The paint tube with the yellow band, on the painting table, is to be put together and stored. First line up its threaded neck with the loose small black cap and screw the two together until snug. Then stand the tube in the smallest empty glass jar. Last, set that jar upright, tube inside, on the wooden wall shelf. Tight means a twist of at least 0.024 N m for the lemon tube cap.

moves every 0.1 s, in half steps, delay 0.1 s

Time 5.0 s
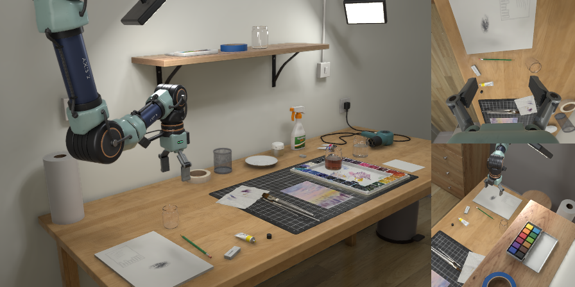C516 R468612557500600500438500579096e432566490

hold
B501499502
B504495506
B509490512
B514485519
B519481526
B523477532
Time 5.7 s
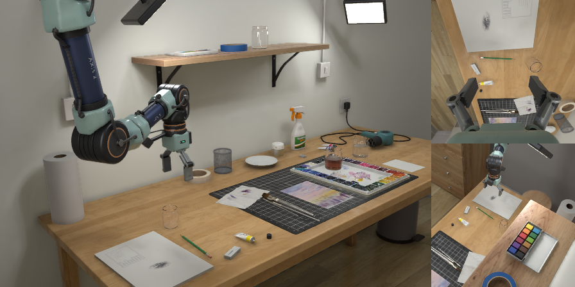C516 R471612557500600500435500576096e439566490

B528472538
B532468543
B537463549
B540460554
B544457559
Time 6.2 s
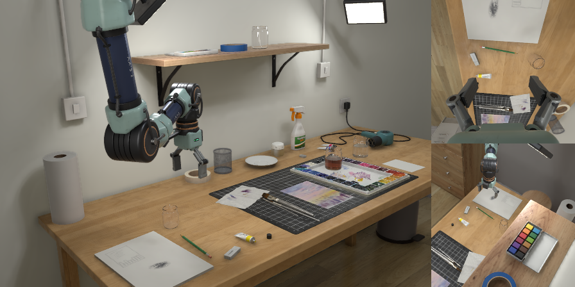C516 R481612561500600500424500566096e461566490

B546456562
B549453565
B551451567
B554449571
B554449572
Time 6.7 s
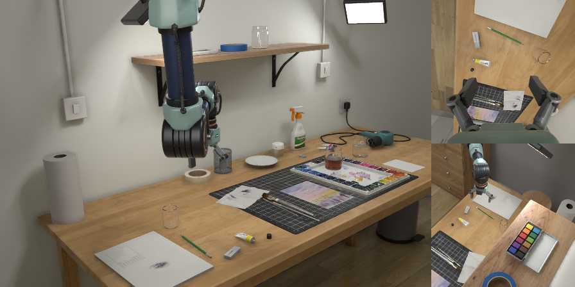C516 R495612570500600500411500546096e492566496

B555448573
B556447575
B556447574
B555447573
B555448572
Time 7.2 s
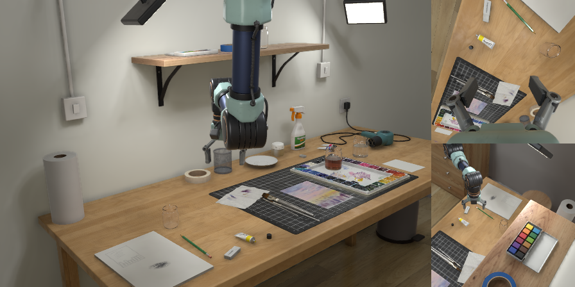C516 R508612586500600500402500519096e524566512

B554449571
B551452568
B549453565
B546455562
B542459557
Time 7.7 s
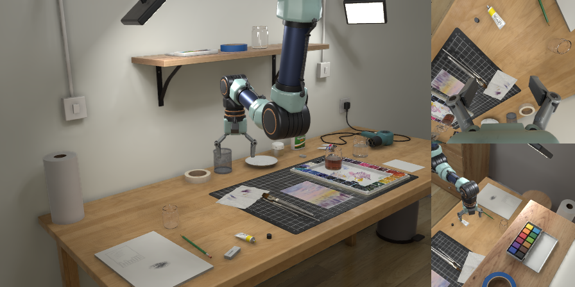C516 R516612600500600500400500497096e549566533

B539462553
B535465548
B532468543
B527472537
B523477531
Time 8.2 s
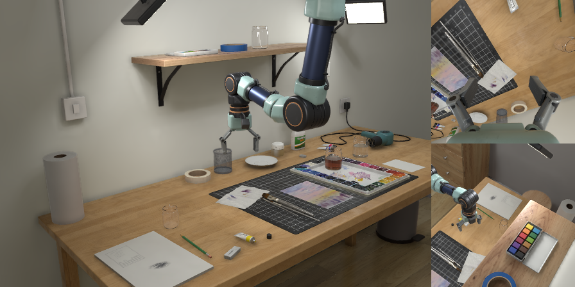C516 R519612612500600500402500479096e563566552

B518481525
B514486519
B509491512
B504496506
hold
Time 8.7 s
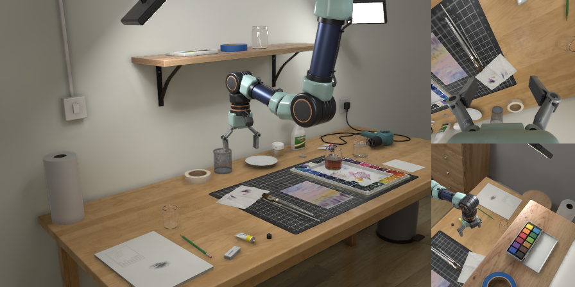C516 R520612617500600500404500472096e568566559

hold
hold
hold
R500504500
R500514500e500514500
R500532500e500532500
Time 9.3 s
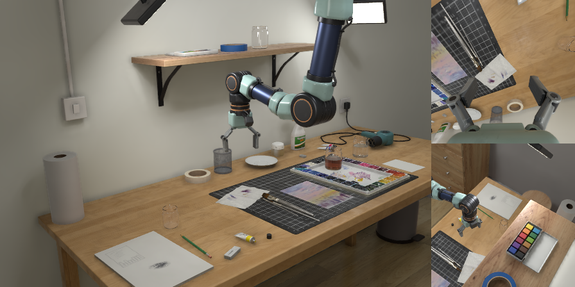C516 R519613617500600500404500472096e568566559

R500544500e500544500
R500550500e500546500
R500544500e500544500
R500530500e500538500
R500514500
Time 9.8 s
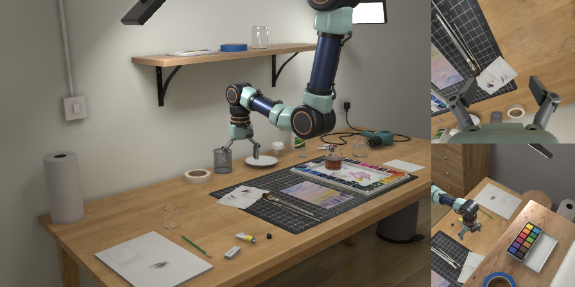C516 R520624617500600500404500472096e568577559

hold
R500500500
hold
hold
R501502496500490500492
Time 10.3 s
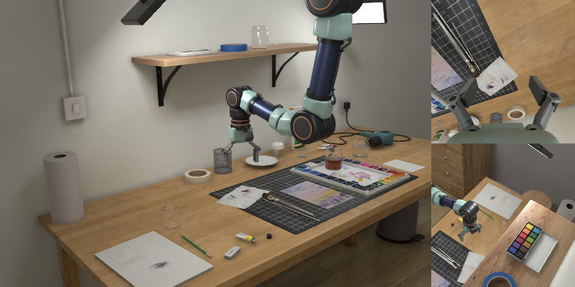C516 R520625617500600500404500472096e568578559

R504504490501478501468
R509508480503458503500
R513510473506442503460
R515512466507426504470
R517514463506416506478
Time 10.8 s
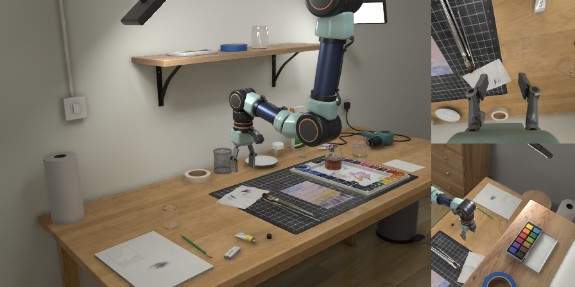C516 R522627611496600503428500430040e573579552

R517516463504412507500
R519516462504410507500
R517514461503408509500
R517514463503410509500
R516516465500408508500
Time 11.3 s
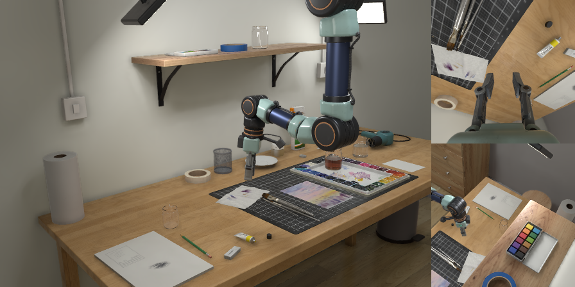C516 R527631601488599499501500400038e581579542

R515516463500408508500
R513514465497408508500
R512514463497408508500
R510516465496410507500
R512516463494412506500
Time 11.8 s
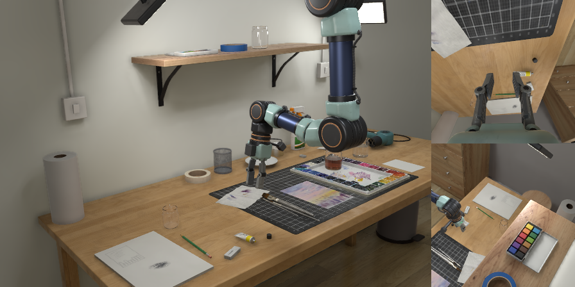C516 R530634593486598487568500427038e583578539

R510514465493412504500
R509514463491408503500
R508516462491408503500
R508516459490406501500
R506516458489408500500
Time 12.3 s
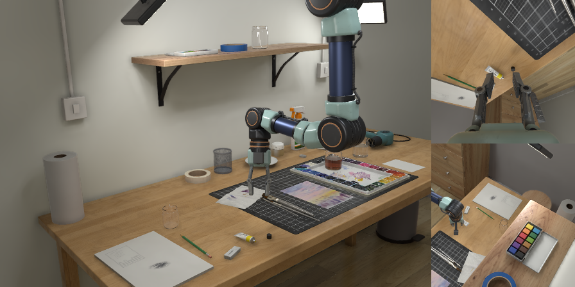C516 R532638583500596474600499499038e583579541

R505516459490410498500
R508522459492420497500
R510530459492432497500
R509540463490454496500
R507550468490472496500
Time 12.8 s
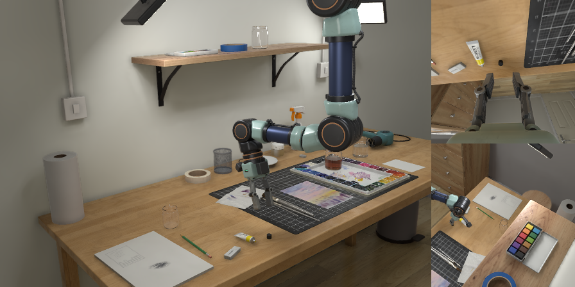C516 R534647572522593472579499562038e583579543

R507552473493488496500
R509552477493496496500
R504540484
R502524490497502500500
R501510496
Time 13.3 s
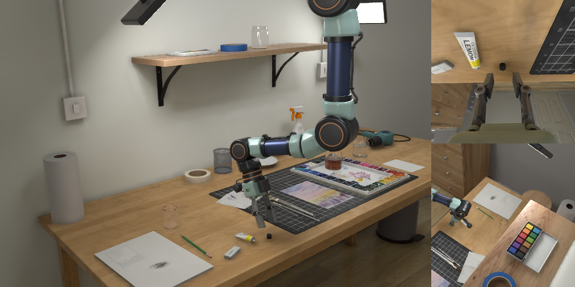C516 R536657567526591469576500564038e581579545

hold
R500500500500500500500
hold
hold
R499506501
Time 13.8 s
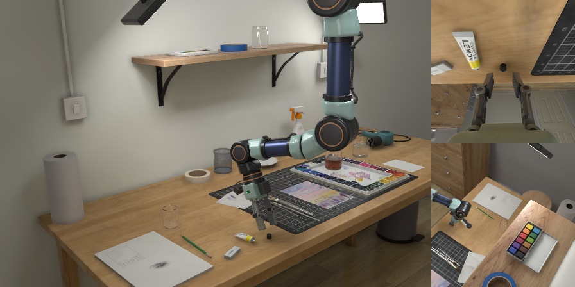C516 R536657567526591469577500564038e581579545

R499512501500500500494
R499522501
R500528500500500500490
R500528500
R499524501
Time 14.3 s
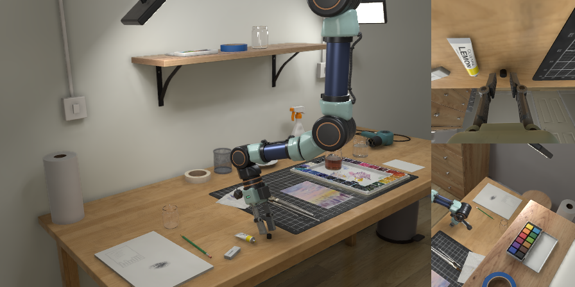C516 R536663567526591468577500564027e579579546

R500516500
R500508500
hold
R500502500500500500473
hold
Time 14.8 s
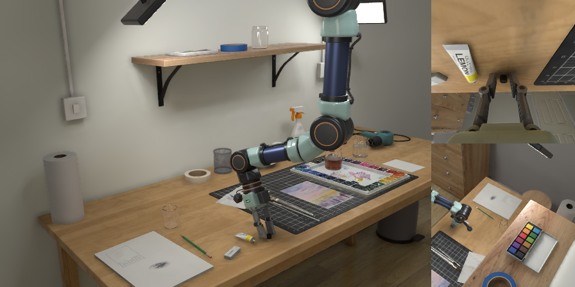C516 R536665567526591469577500564027e578579547

R500502500
hold
hold
hold
hold
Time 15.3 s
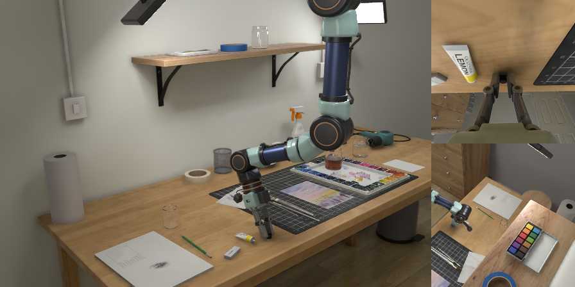C516 R536665567526591469577500564015e578579547

hold
R500496497501500501500
R500488497504500504500
R503476497514500511500
R503466494525502520500
R502466484536502529500
R497470477545502537500
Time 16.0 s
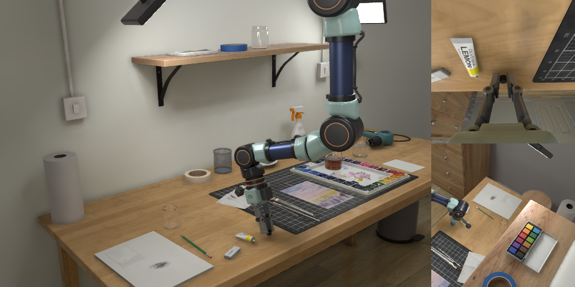C516 R536658566514598484577499564015e591577539

R493480470550500540500
R491488465549502542500
R488494464545502540500
R489498463541500536500
R486500466538498533500
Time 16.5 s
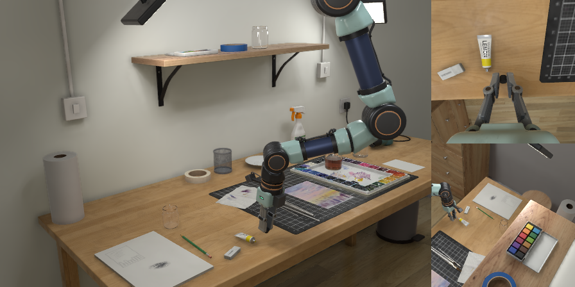C516 R534655558484596523578498562015e614571554

R488504467538500533500
R488508470539500534500
R488514473539502534500
R490522476543502536500
R495530483545502535500
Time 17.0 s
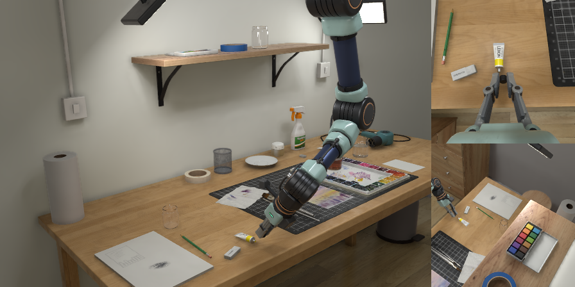C516 R531657551457573554578500562015e591575570

R497530491538502527500
R499526496528502520500
R500520500514502511500
R500514500
R501508501
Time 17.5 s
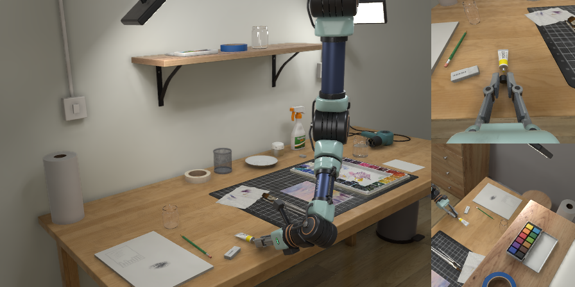C516 R530664549445547570579501561015e580579555

R500506500
hold
hold
hold
hold
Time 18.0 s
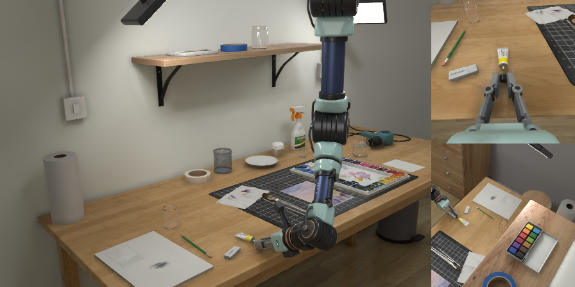C516 R530665549446547570579500561015e579579555

hold
R500502500
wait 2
R500502503500500500500
R499500504
R494496508
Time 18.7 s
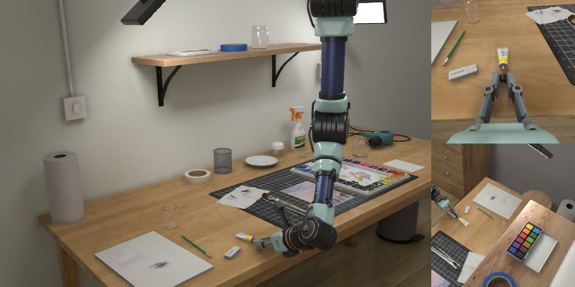C516 R530665549446547570579500561015e579579555

R493494513500498500500
R494496508
hold
R497500500
hold
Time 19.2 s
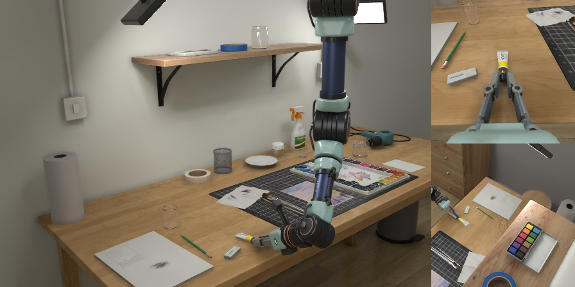C516 R529664551445547569578500562015e580579557

hold
hold
R500498500
hold
R500498503
R499500504
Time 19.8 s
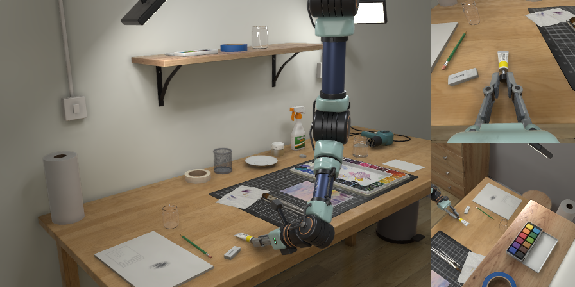C516 R529664551445547569579500562015e581578557

R499500504
R497500503
R496500504
R497502506
R499502504
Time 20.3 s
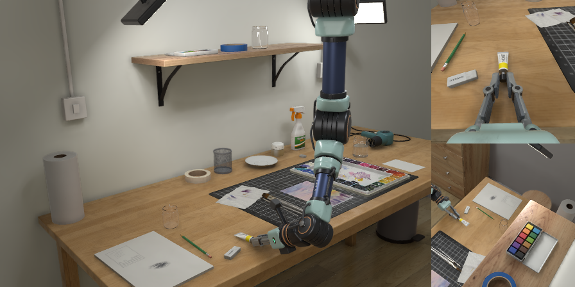C516 R528664552445547569579500562015e581578557

R499502504
R496500504500502500500
R494500506
R496500504
R499500504
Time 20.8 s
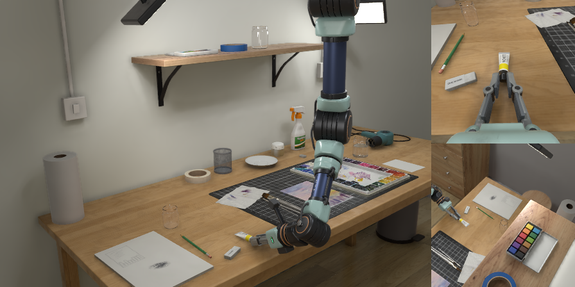C516 R527664554446547570579500561015e581578557

hold
hold
hold
R500496500496498496500
R500488500489498491500
R501476507478496483500
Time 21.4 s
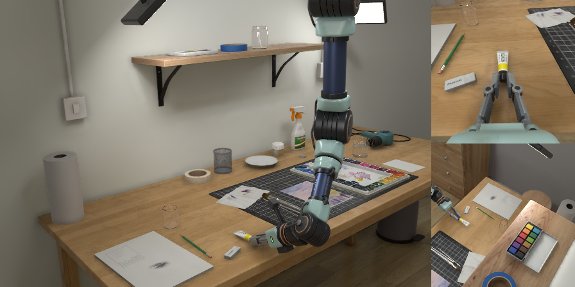C516 R527663554447551568579500562015e584578561

R500466508468494473500
R500458514461492466500
R496454513457492464500
R493454515457492464500
R487460518458492466500
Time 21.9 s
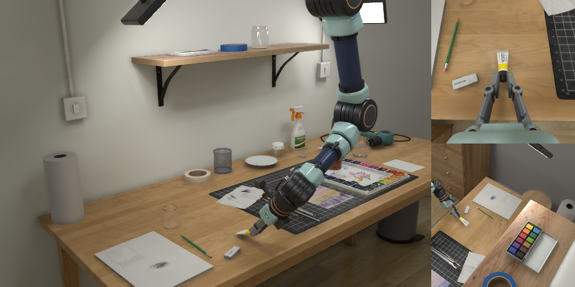C516 R527654557462581545576499566015e609571564

R483464522459492464500
R478468527459490461500
R473472529458490457500
R470478529457490456500
R470486529458490454500
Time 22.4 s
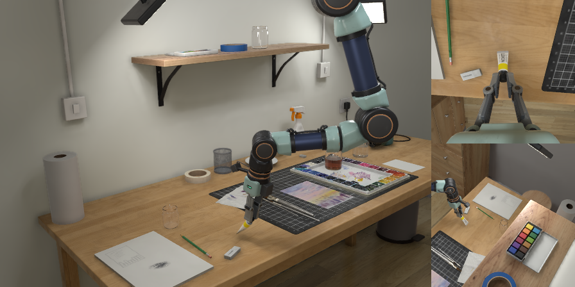C516 R522646563492599508570500571015e597576542

R470490529458490451500
R471494528462492456500
R477500522469494463500
R487506513481496474500
R493506504490496487500
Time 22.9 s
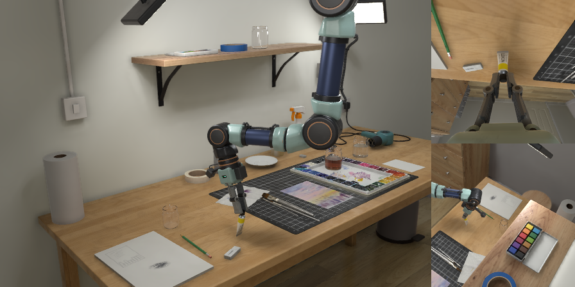C516 R515644569527593476565501576015e567578552

R499506501497498494500
R500506500
hold
hold
R501504501500512500500
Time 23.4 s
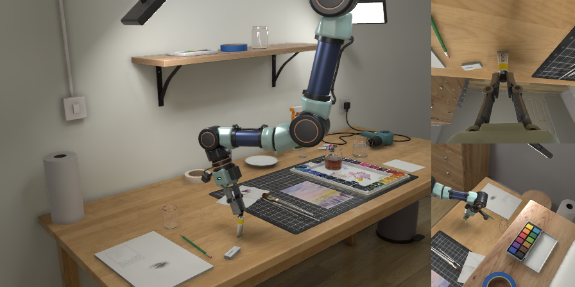C516 R514645570531591474564500577015e564578553

R501504501500526500500
R504506501501552501500
R507506502501574501500
R510506502501594501500
R510506502501606499500
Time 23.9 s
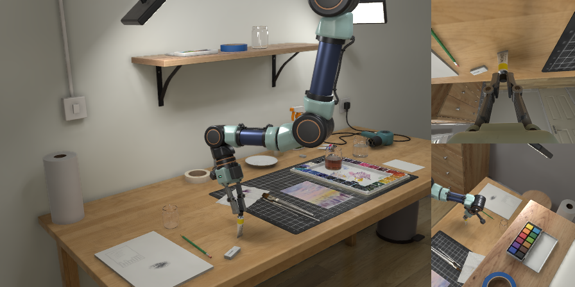C516 R515645570518591463589501545015e570579552

R511508500501616499500
R513508499501618499500
R513508496501616499500
R513508493500616497500
R511508492500614497500
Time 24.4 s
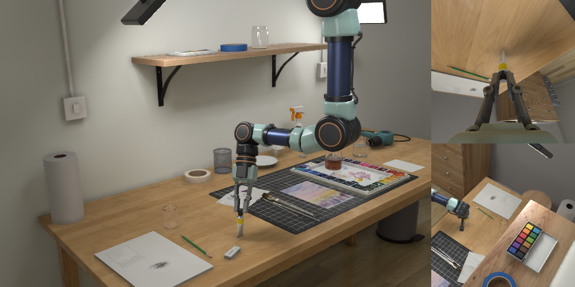C516 R517645571478591465586501449015e587578538

R510508490500614497500
R509508489500614497500
R507508487500610497500
R506508489499600499500
R504508490499592499500
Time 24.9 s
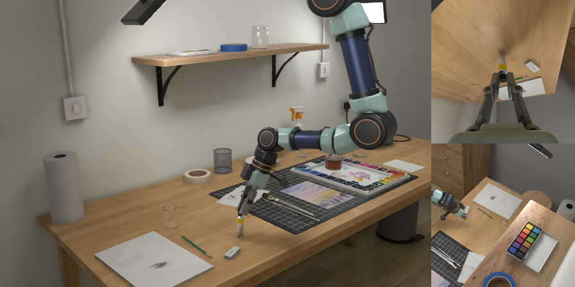C516 R518645569459591498506500400015e606572531

R503508492499586499500
R502508490499586499500
R500508492499588499500
R499508493499596499500
R496508493497606497500
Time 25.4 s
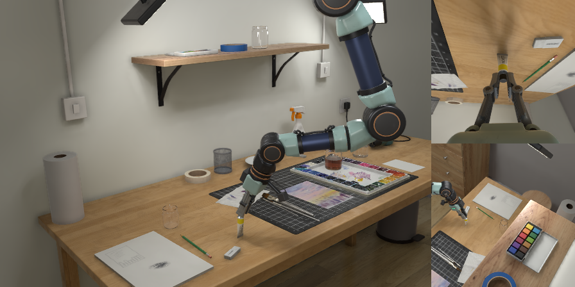C516 R518645567468591527434500425015e608573546

R494508494497614497500
R496508496497614497500
R494508497499616499500
R496508499499614499500
R496508501497616497500
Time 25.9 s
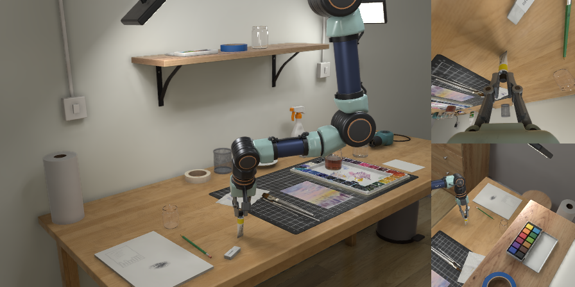C516 R515645566504591541401498513015e586579548

R497508503496616499500
R497508503497614497500
R499508504499616499500
R500508506499608499500
R503508506497598500500
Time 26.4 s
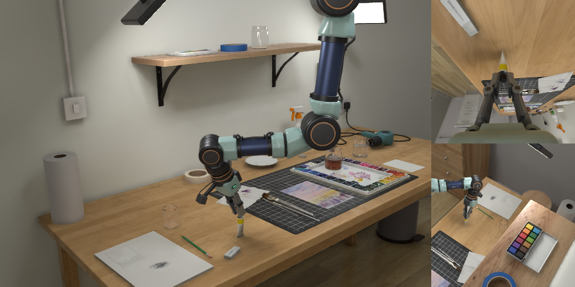C516 R514645567536591517459499591015e566578549

R503508503499574499500
R504508501499550499500
R504508499500528500500
hold
hold
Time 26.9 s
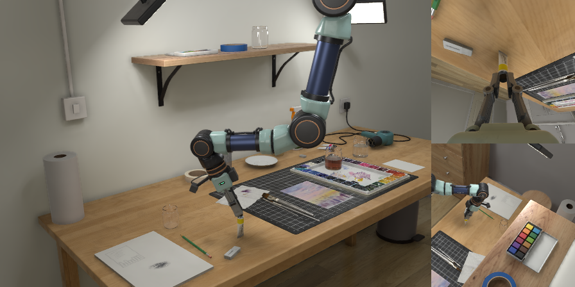C516 R513646569540591497507500600015e563578551

hold
R506504497
R504502496500494500500
R504500496500474500500
R501496496500448500500
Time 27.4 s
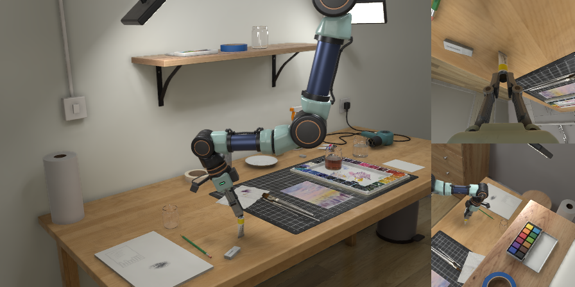C516 R514645568540592499503500600015e564578551

R503496494500418500500
R503498492500398500500
R506500492501390499500
R507500493500384500500
R509502494500384500500
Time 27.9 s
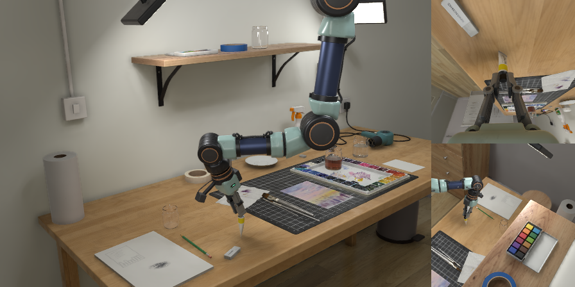C516 R515645566529591529430500572015e575579548

R511502497500382500500
R510502499500382500500
R510500502500384500500
R508500503499382501500
R508500503499382501500
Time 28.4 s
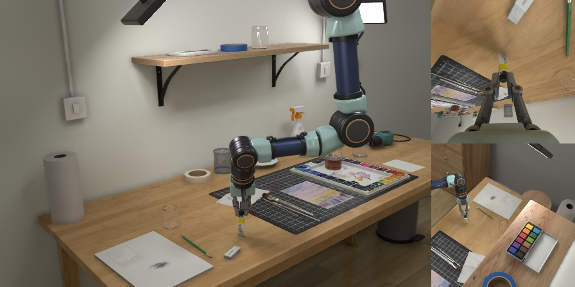C516 R517645566491591539403501476015e599576549

R507500504500394503500
R506500506500404503500
R504500507501410501500
R501500507501412501500
R501500507501412501500
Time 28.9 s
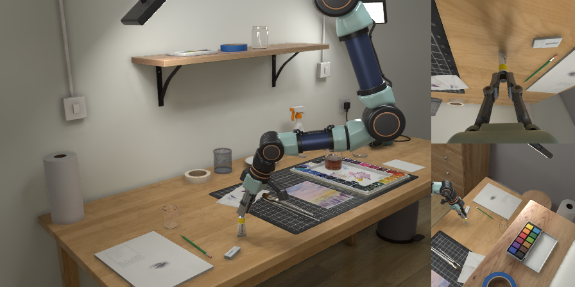C516 R518645567463591517459500409015e611572536

R500500508500410500500
R498500507500406500500
R497500508501400499500
R496500507501392499500
R494502508500392500500
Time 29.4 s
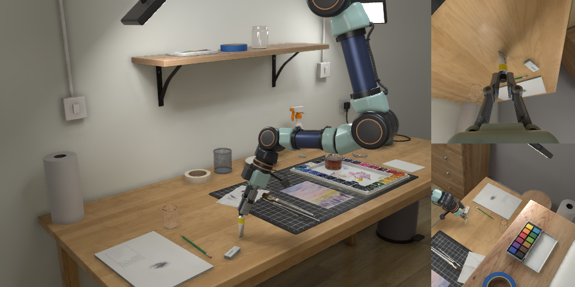C516 R518645569462591484539500408015e595575531

R496502507500404500500
R499504504500438497500
R501508499500484497500
R503508497500530500500
R506508494501572499500
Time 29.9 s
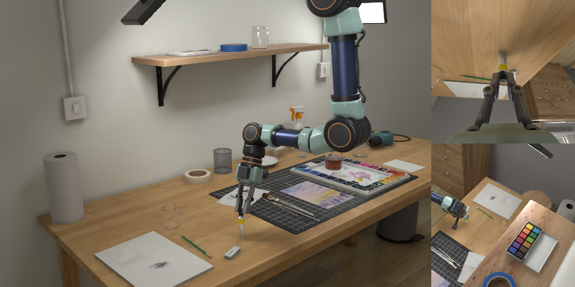C516 R517646570473591468576500435015e588578537

R506510492501600499500
R507510490501612499500
R507512490500612500500
R503512492500602500500
R503512492500592500500
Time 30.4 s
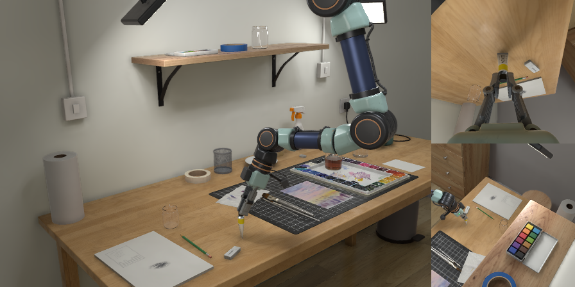C516 R518646568460591501497500400015e606572531

R502512493500588500500
R502512493500588500500
R499514493497586500500
R496514493497596500500
R496514493499608499500
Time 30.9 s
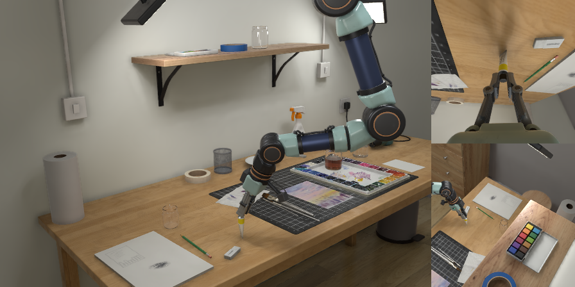C516 R518646567472591531427500432015e608573547

R494516494497614497500
R493516496497618500500
R494516497497614500500
R494516500497612500500
R496516501497604500500
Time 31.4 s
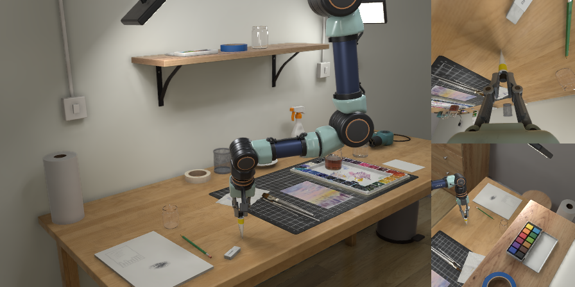C516 R515646566506591541401500516015e584579548

R499516501499596501500
R500516503499590501500
R501516504499586501500
R501516504499582501500
R501516504500582503500
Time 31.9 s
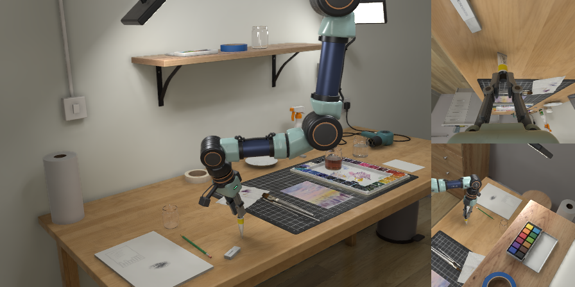C516 R514646567534591524444500583015e568579548

R504516504500580503500
R504516504500576503500
R506516503500558503500
R507516502500540503500
R508516500500522503500
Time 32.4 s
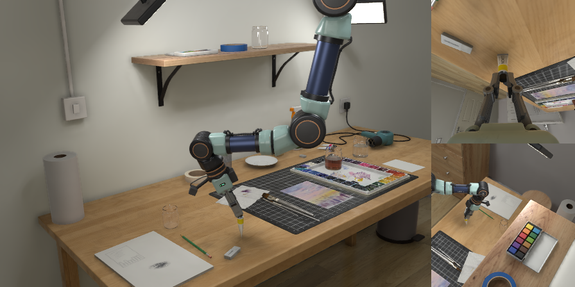C516 R513646568541591500501500600015e562578551

R507516499
hold
hold
R504506499
R503492500
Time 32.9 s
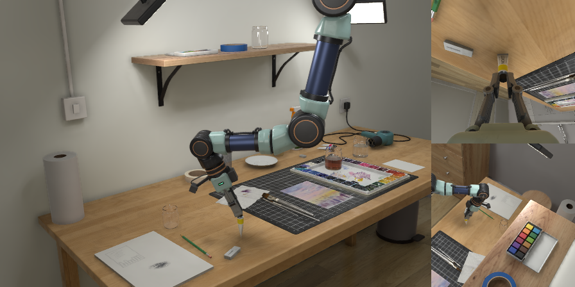C516 R513646568541591497507500600015e562578551

R489474506501502504500
R469456514501500507500
R446450525501500510500
R433452534501500513500
R422456540501500518500
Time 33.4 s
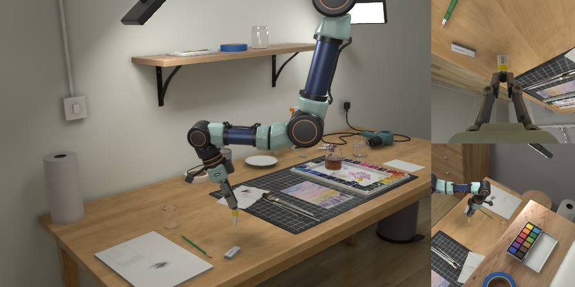C516 R506637572535594497507500600015e558577553

R420462539503500520500
R419464540503500523500
R419468540503500523500
R417474541503500523500
R417482541503500523500
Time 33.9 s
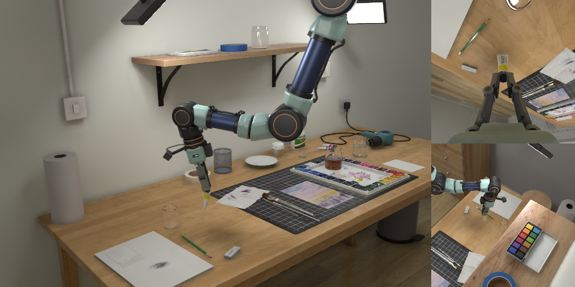C516 R485627582518598499507500600015e546573559

R423490539501500521500
R433498532501500518500
R452504522503500514500
R470504515501500510500
R487504507
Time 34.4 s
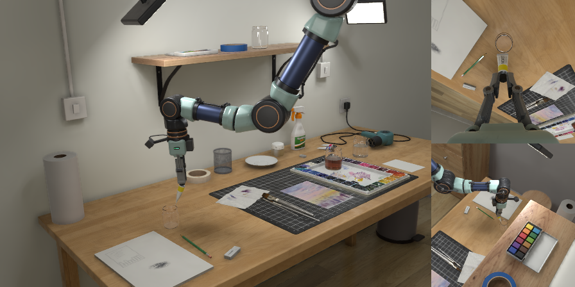C516 R468626591503600500507500600015e538569563

hold
hold
hold
hold
R500506500
R497516500
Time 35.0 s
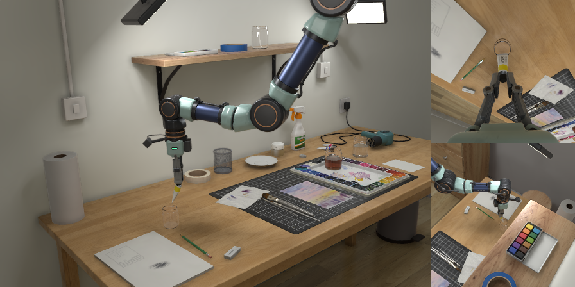C516 R467626591502600500507500600015e538569563

R492528500
R487538501
R484548501
R484552501
R484550501
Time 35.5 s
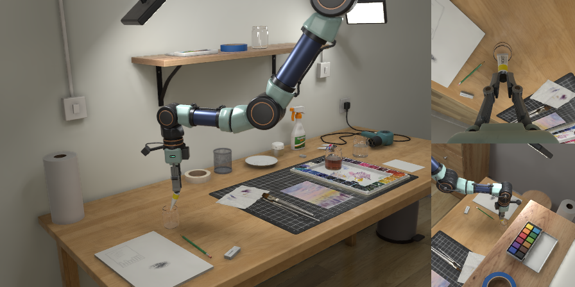C516 R464637591502600500507500600015e533566564

R487544501
R490534501
R493524501
R496514501
R497506500500500500540
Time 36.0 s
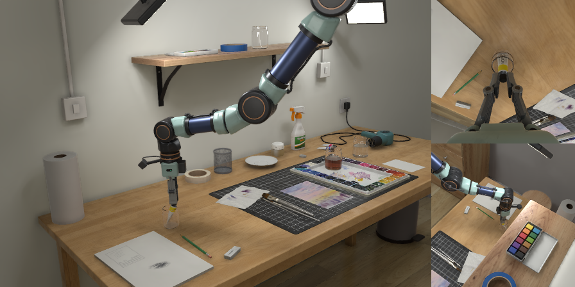C516 R462645592502600500507500600015e529563566

R499502499500500500540
R499500499500500500540
R500500500500500500540
R500500500500500500540
R500500500500500500537
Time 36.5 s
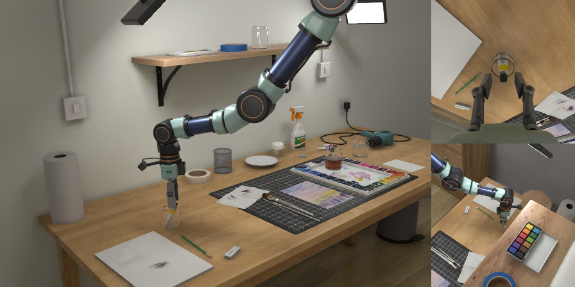C516 R462645591502600500507500600060e528563566

hold
hold
hold
hold
R499502501501500510500
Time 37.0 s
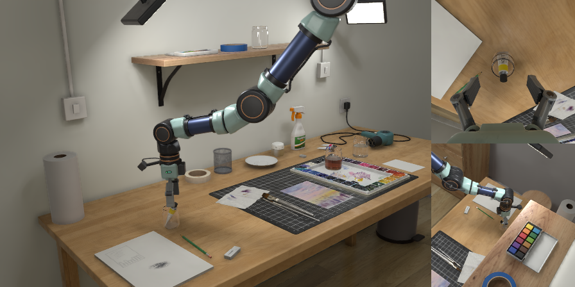C516 R462645591501600500507500600090e528563566

R496508501501500521500
R494520500504500538500
R487528501504500555500
R486542500503498569500
R483548500505498574500
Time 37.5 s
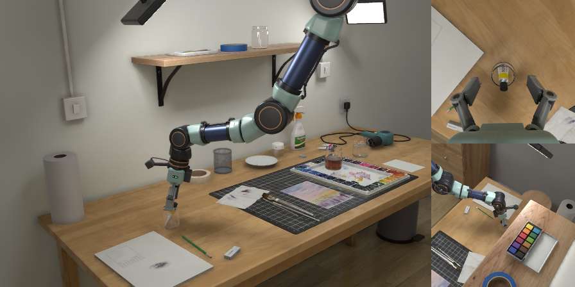C516 R459651592465594501506501600090e546572561

R483548500506500569500
R489546500505502562500
R491536503504502547500
R498526507504502530500
R498514507503502514500
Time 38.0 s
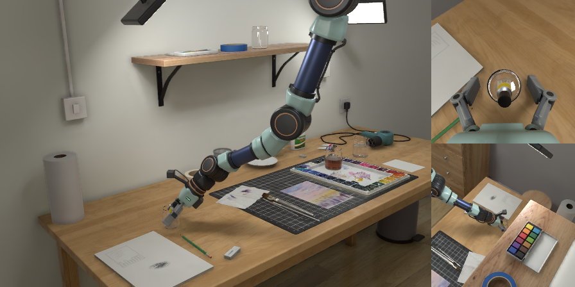C516 R456661592427568504506500600090e551574561

hold
hold
hold
R501500499500500500460
R501500496500500500460
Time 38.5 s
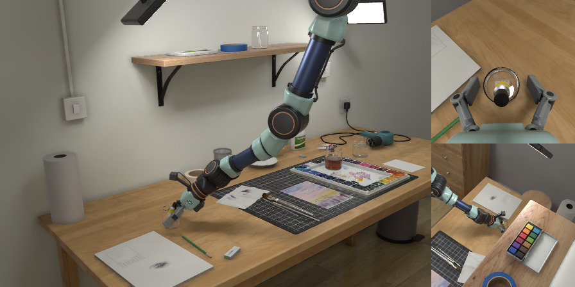C516 R456662592426567505507500600088e551574561

R501500496500500500460
R501500499500500500460
R501500501500500500460
R500500500500500500460
R500496500500500500490
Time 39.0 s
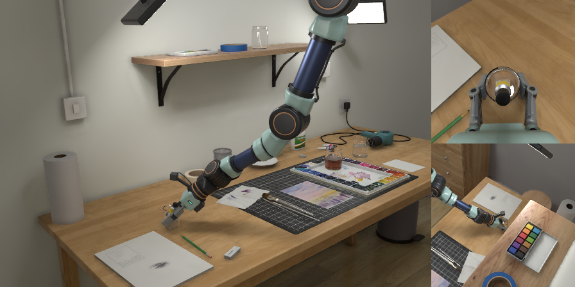C516 R456662592426567505507500600054e552574561

R500486500500500500490
R500464500500500500490
R500442500
R503418506
R505400514
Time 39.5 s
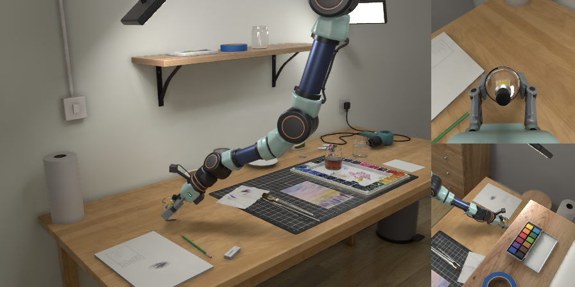C516 R457651592426567505507500600054e560577557

R508388528
R511382537
R514382545499502501500
R515386547
R515384550500504500500
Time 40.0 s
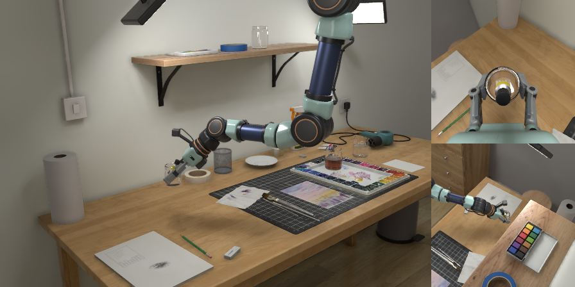C516 R460622601426567506508500600054e566578555

R516380551
R515382550500504500500
R515382553
R515384550500504500500
R515384550
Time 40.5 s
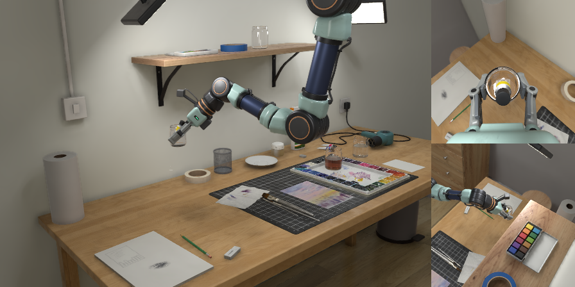C516 R466589615427567510513500599054e562577561

R515382550501504501500
R515384550
R515384550500502500500
R514386548500502500500
R515384550500504500500
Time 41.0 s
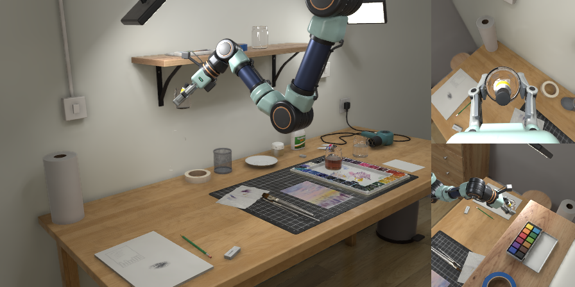C516 R470562627427567512516500599054e552571575

R515384550
R506382550500502500500
R499382551500502500500
R488394548500502500500
R478404549500502500500
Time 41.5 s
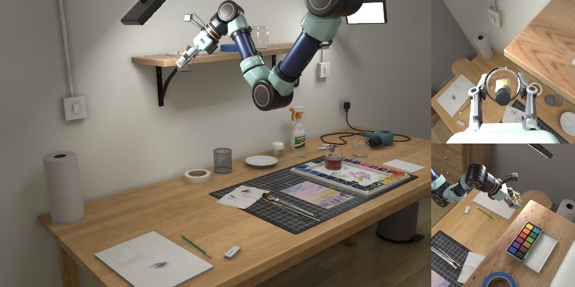C516 R471531641427567514519500598054e541556595

R464430552
R458458555501502501500
R455484557
R455500557501502501500
R457508553
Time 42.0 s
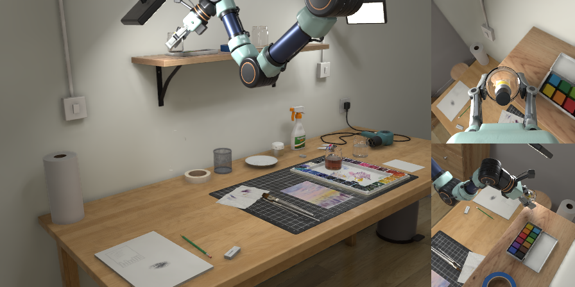C516 R461524653428567515520500598054e533543605

R461508549
R468508539
R477506531
R483504520
R490504513
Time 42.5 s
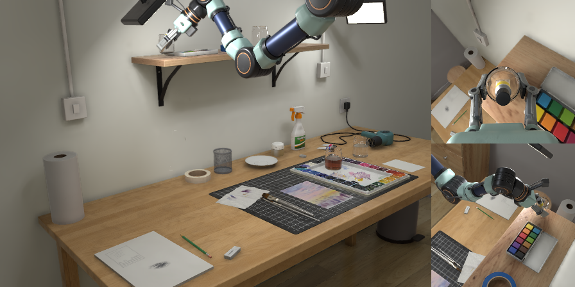C516 R454525663428567515521500598054e531537608

hold
hold
hold
R500506500
R501512501
R503518500
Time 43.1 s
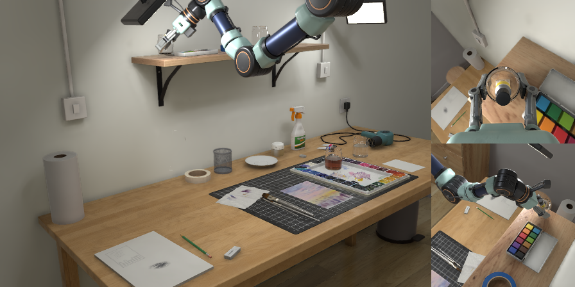C516 R453526664427567515521500598054e531537608

R503520500
R503518500
R501512501
R501508501
R500510500
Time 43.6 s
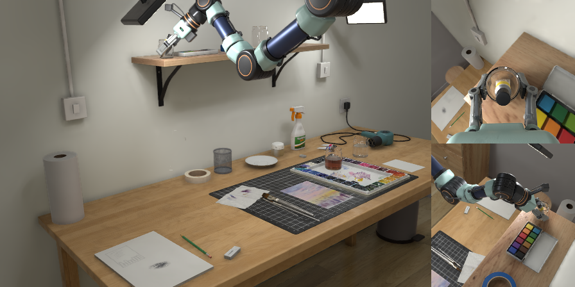C516 R454530664427567515521500598054e532539607

hold
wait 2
R500508500500500500506
R500506500
R500504500500500500514
R500502500
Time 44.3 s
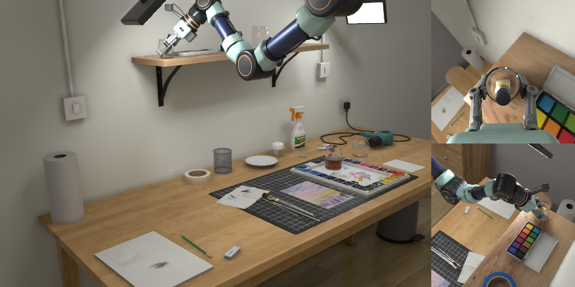C516 R454530664427567515521500598056e532539607

R500498500500500500525
hold
hold
hold
R501498499
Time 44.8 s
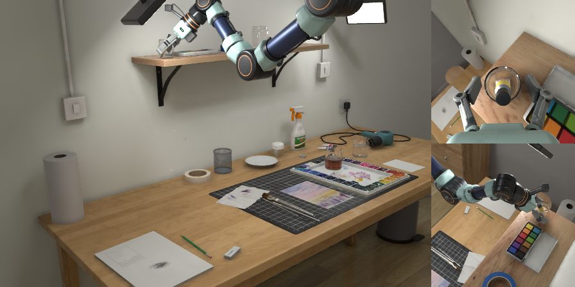C516 R454530664427567515521500598084e532539607

R506494500
R511490497500500500507
R521480496
R534472492500500500511
R547462491
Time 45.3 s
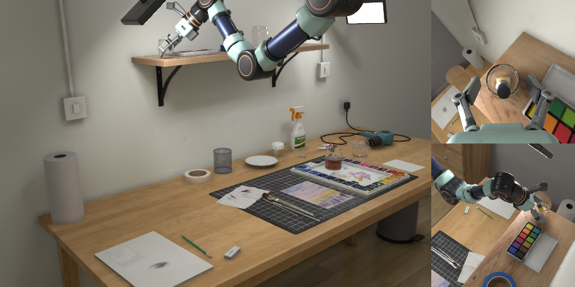C516 R457527663427567516521500598094e533539608

R555456488
R558456488
R554462489
R540474492
R526484495
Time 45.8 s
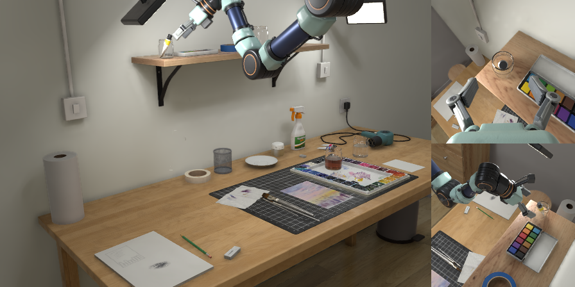C516 R471517660427567516521500598096e538539611

R511492497
hold
R500500500
hold
hold
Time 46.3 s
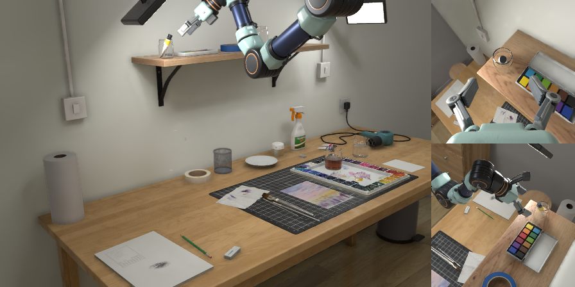C516 R473515660427567515521500598096e538538612

hold
hold
hold
hold
hold
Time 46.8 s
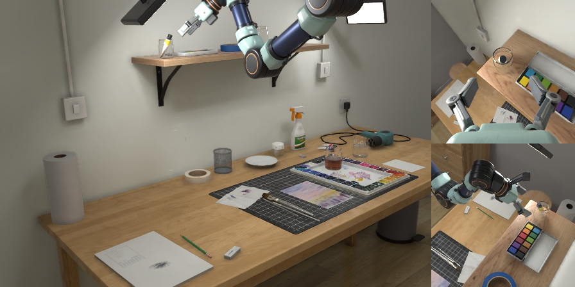C516 R473515660427567515521500598096e538538612

done
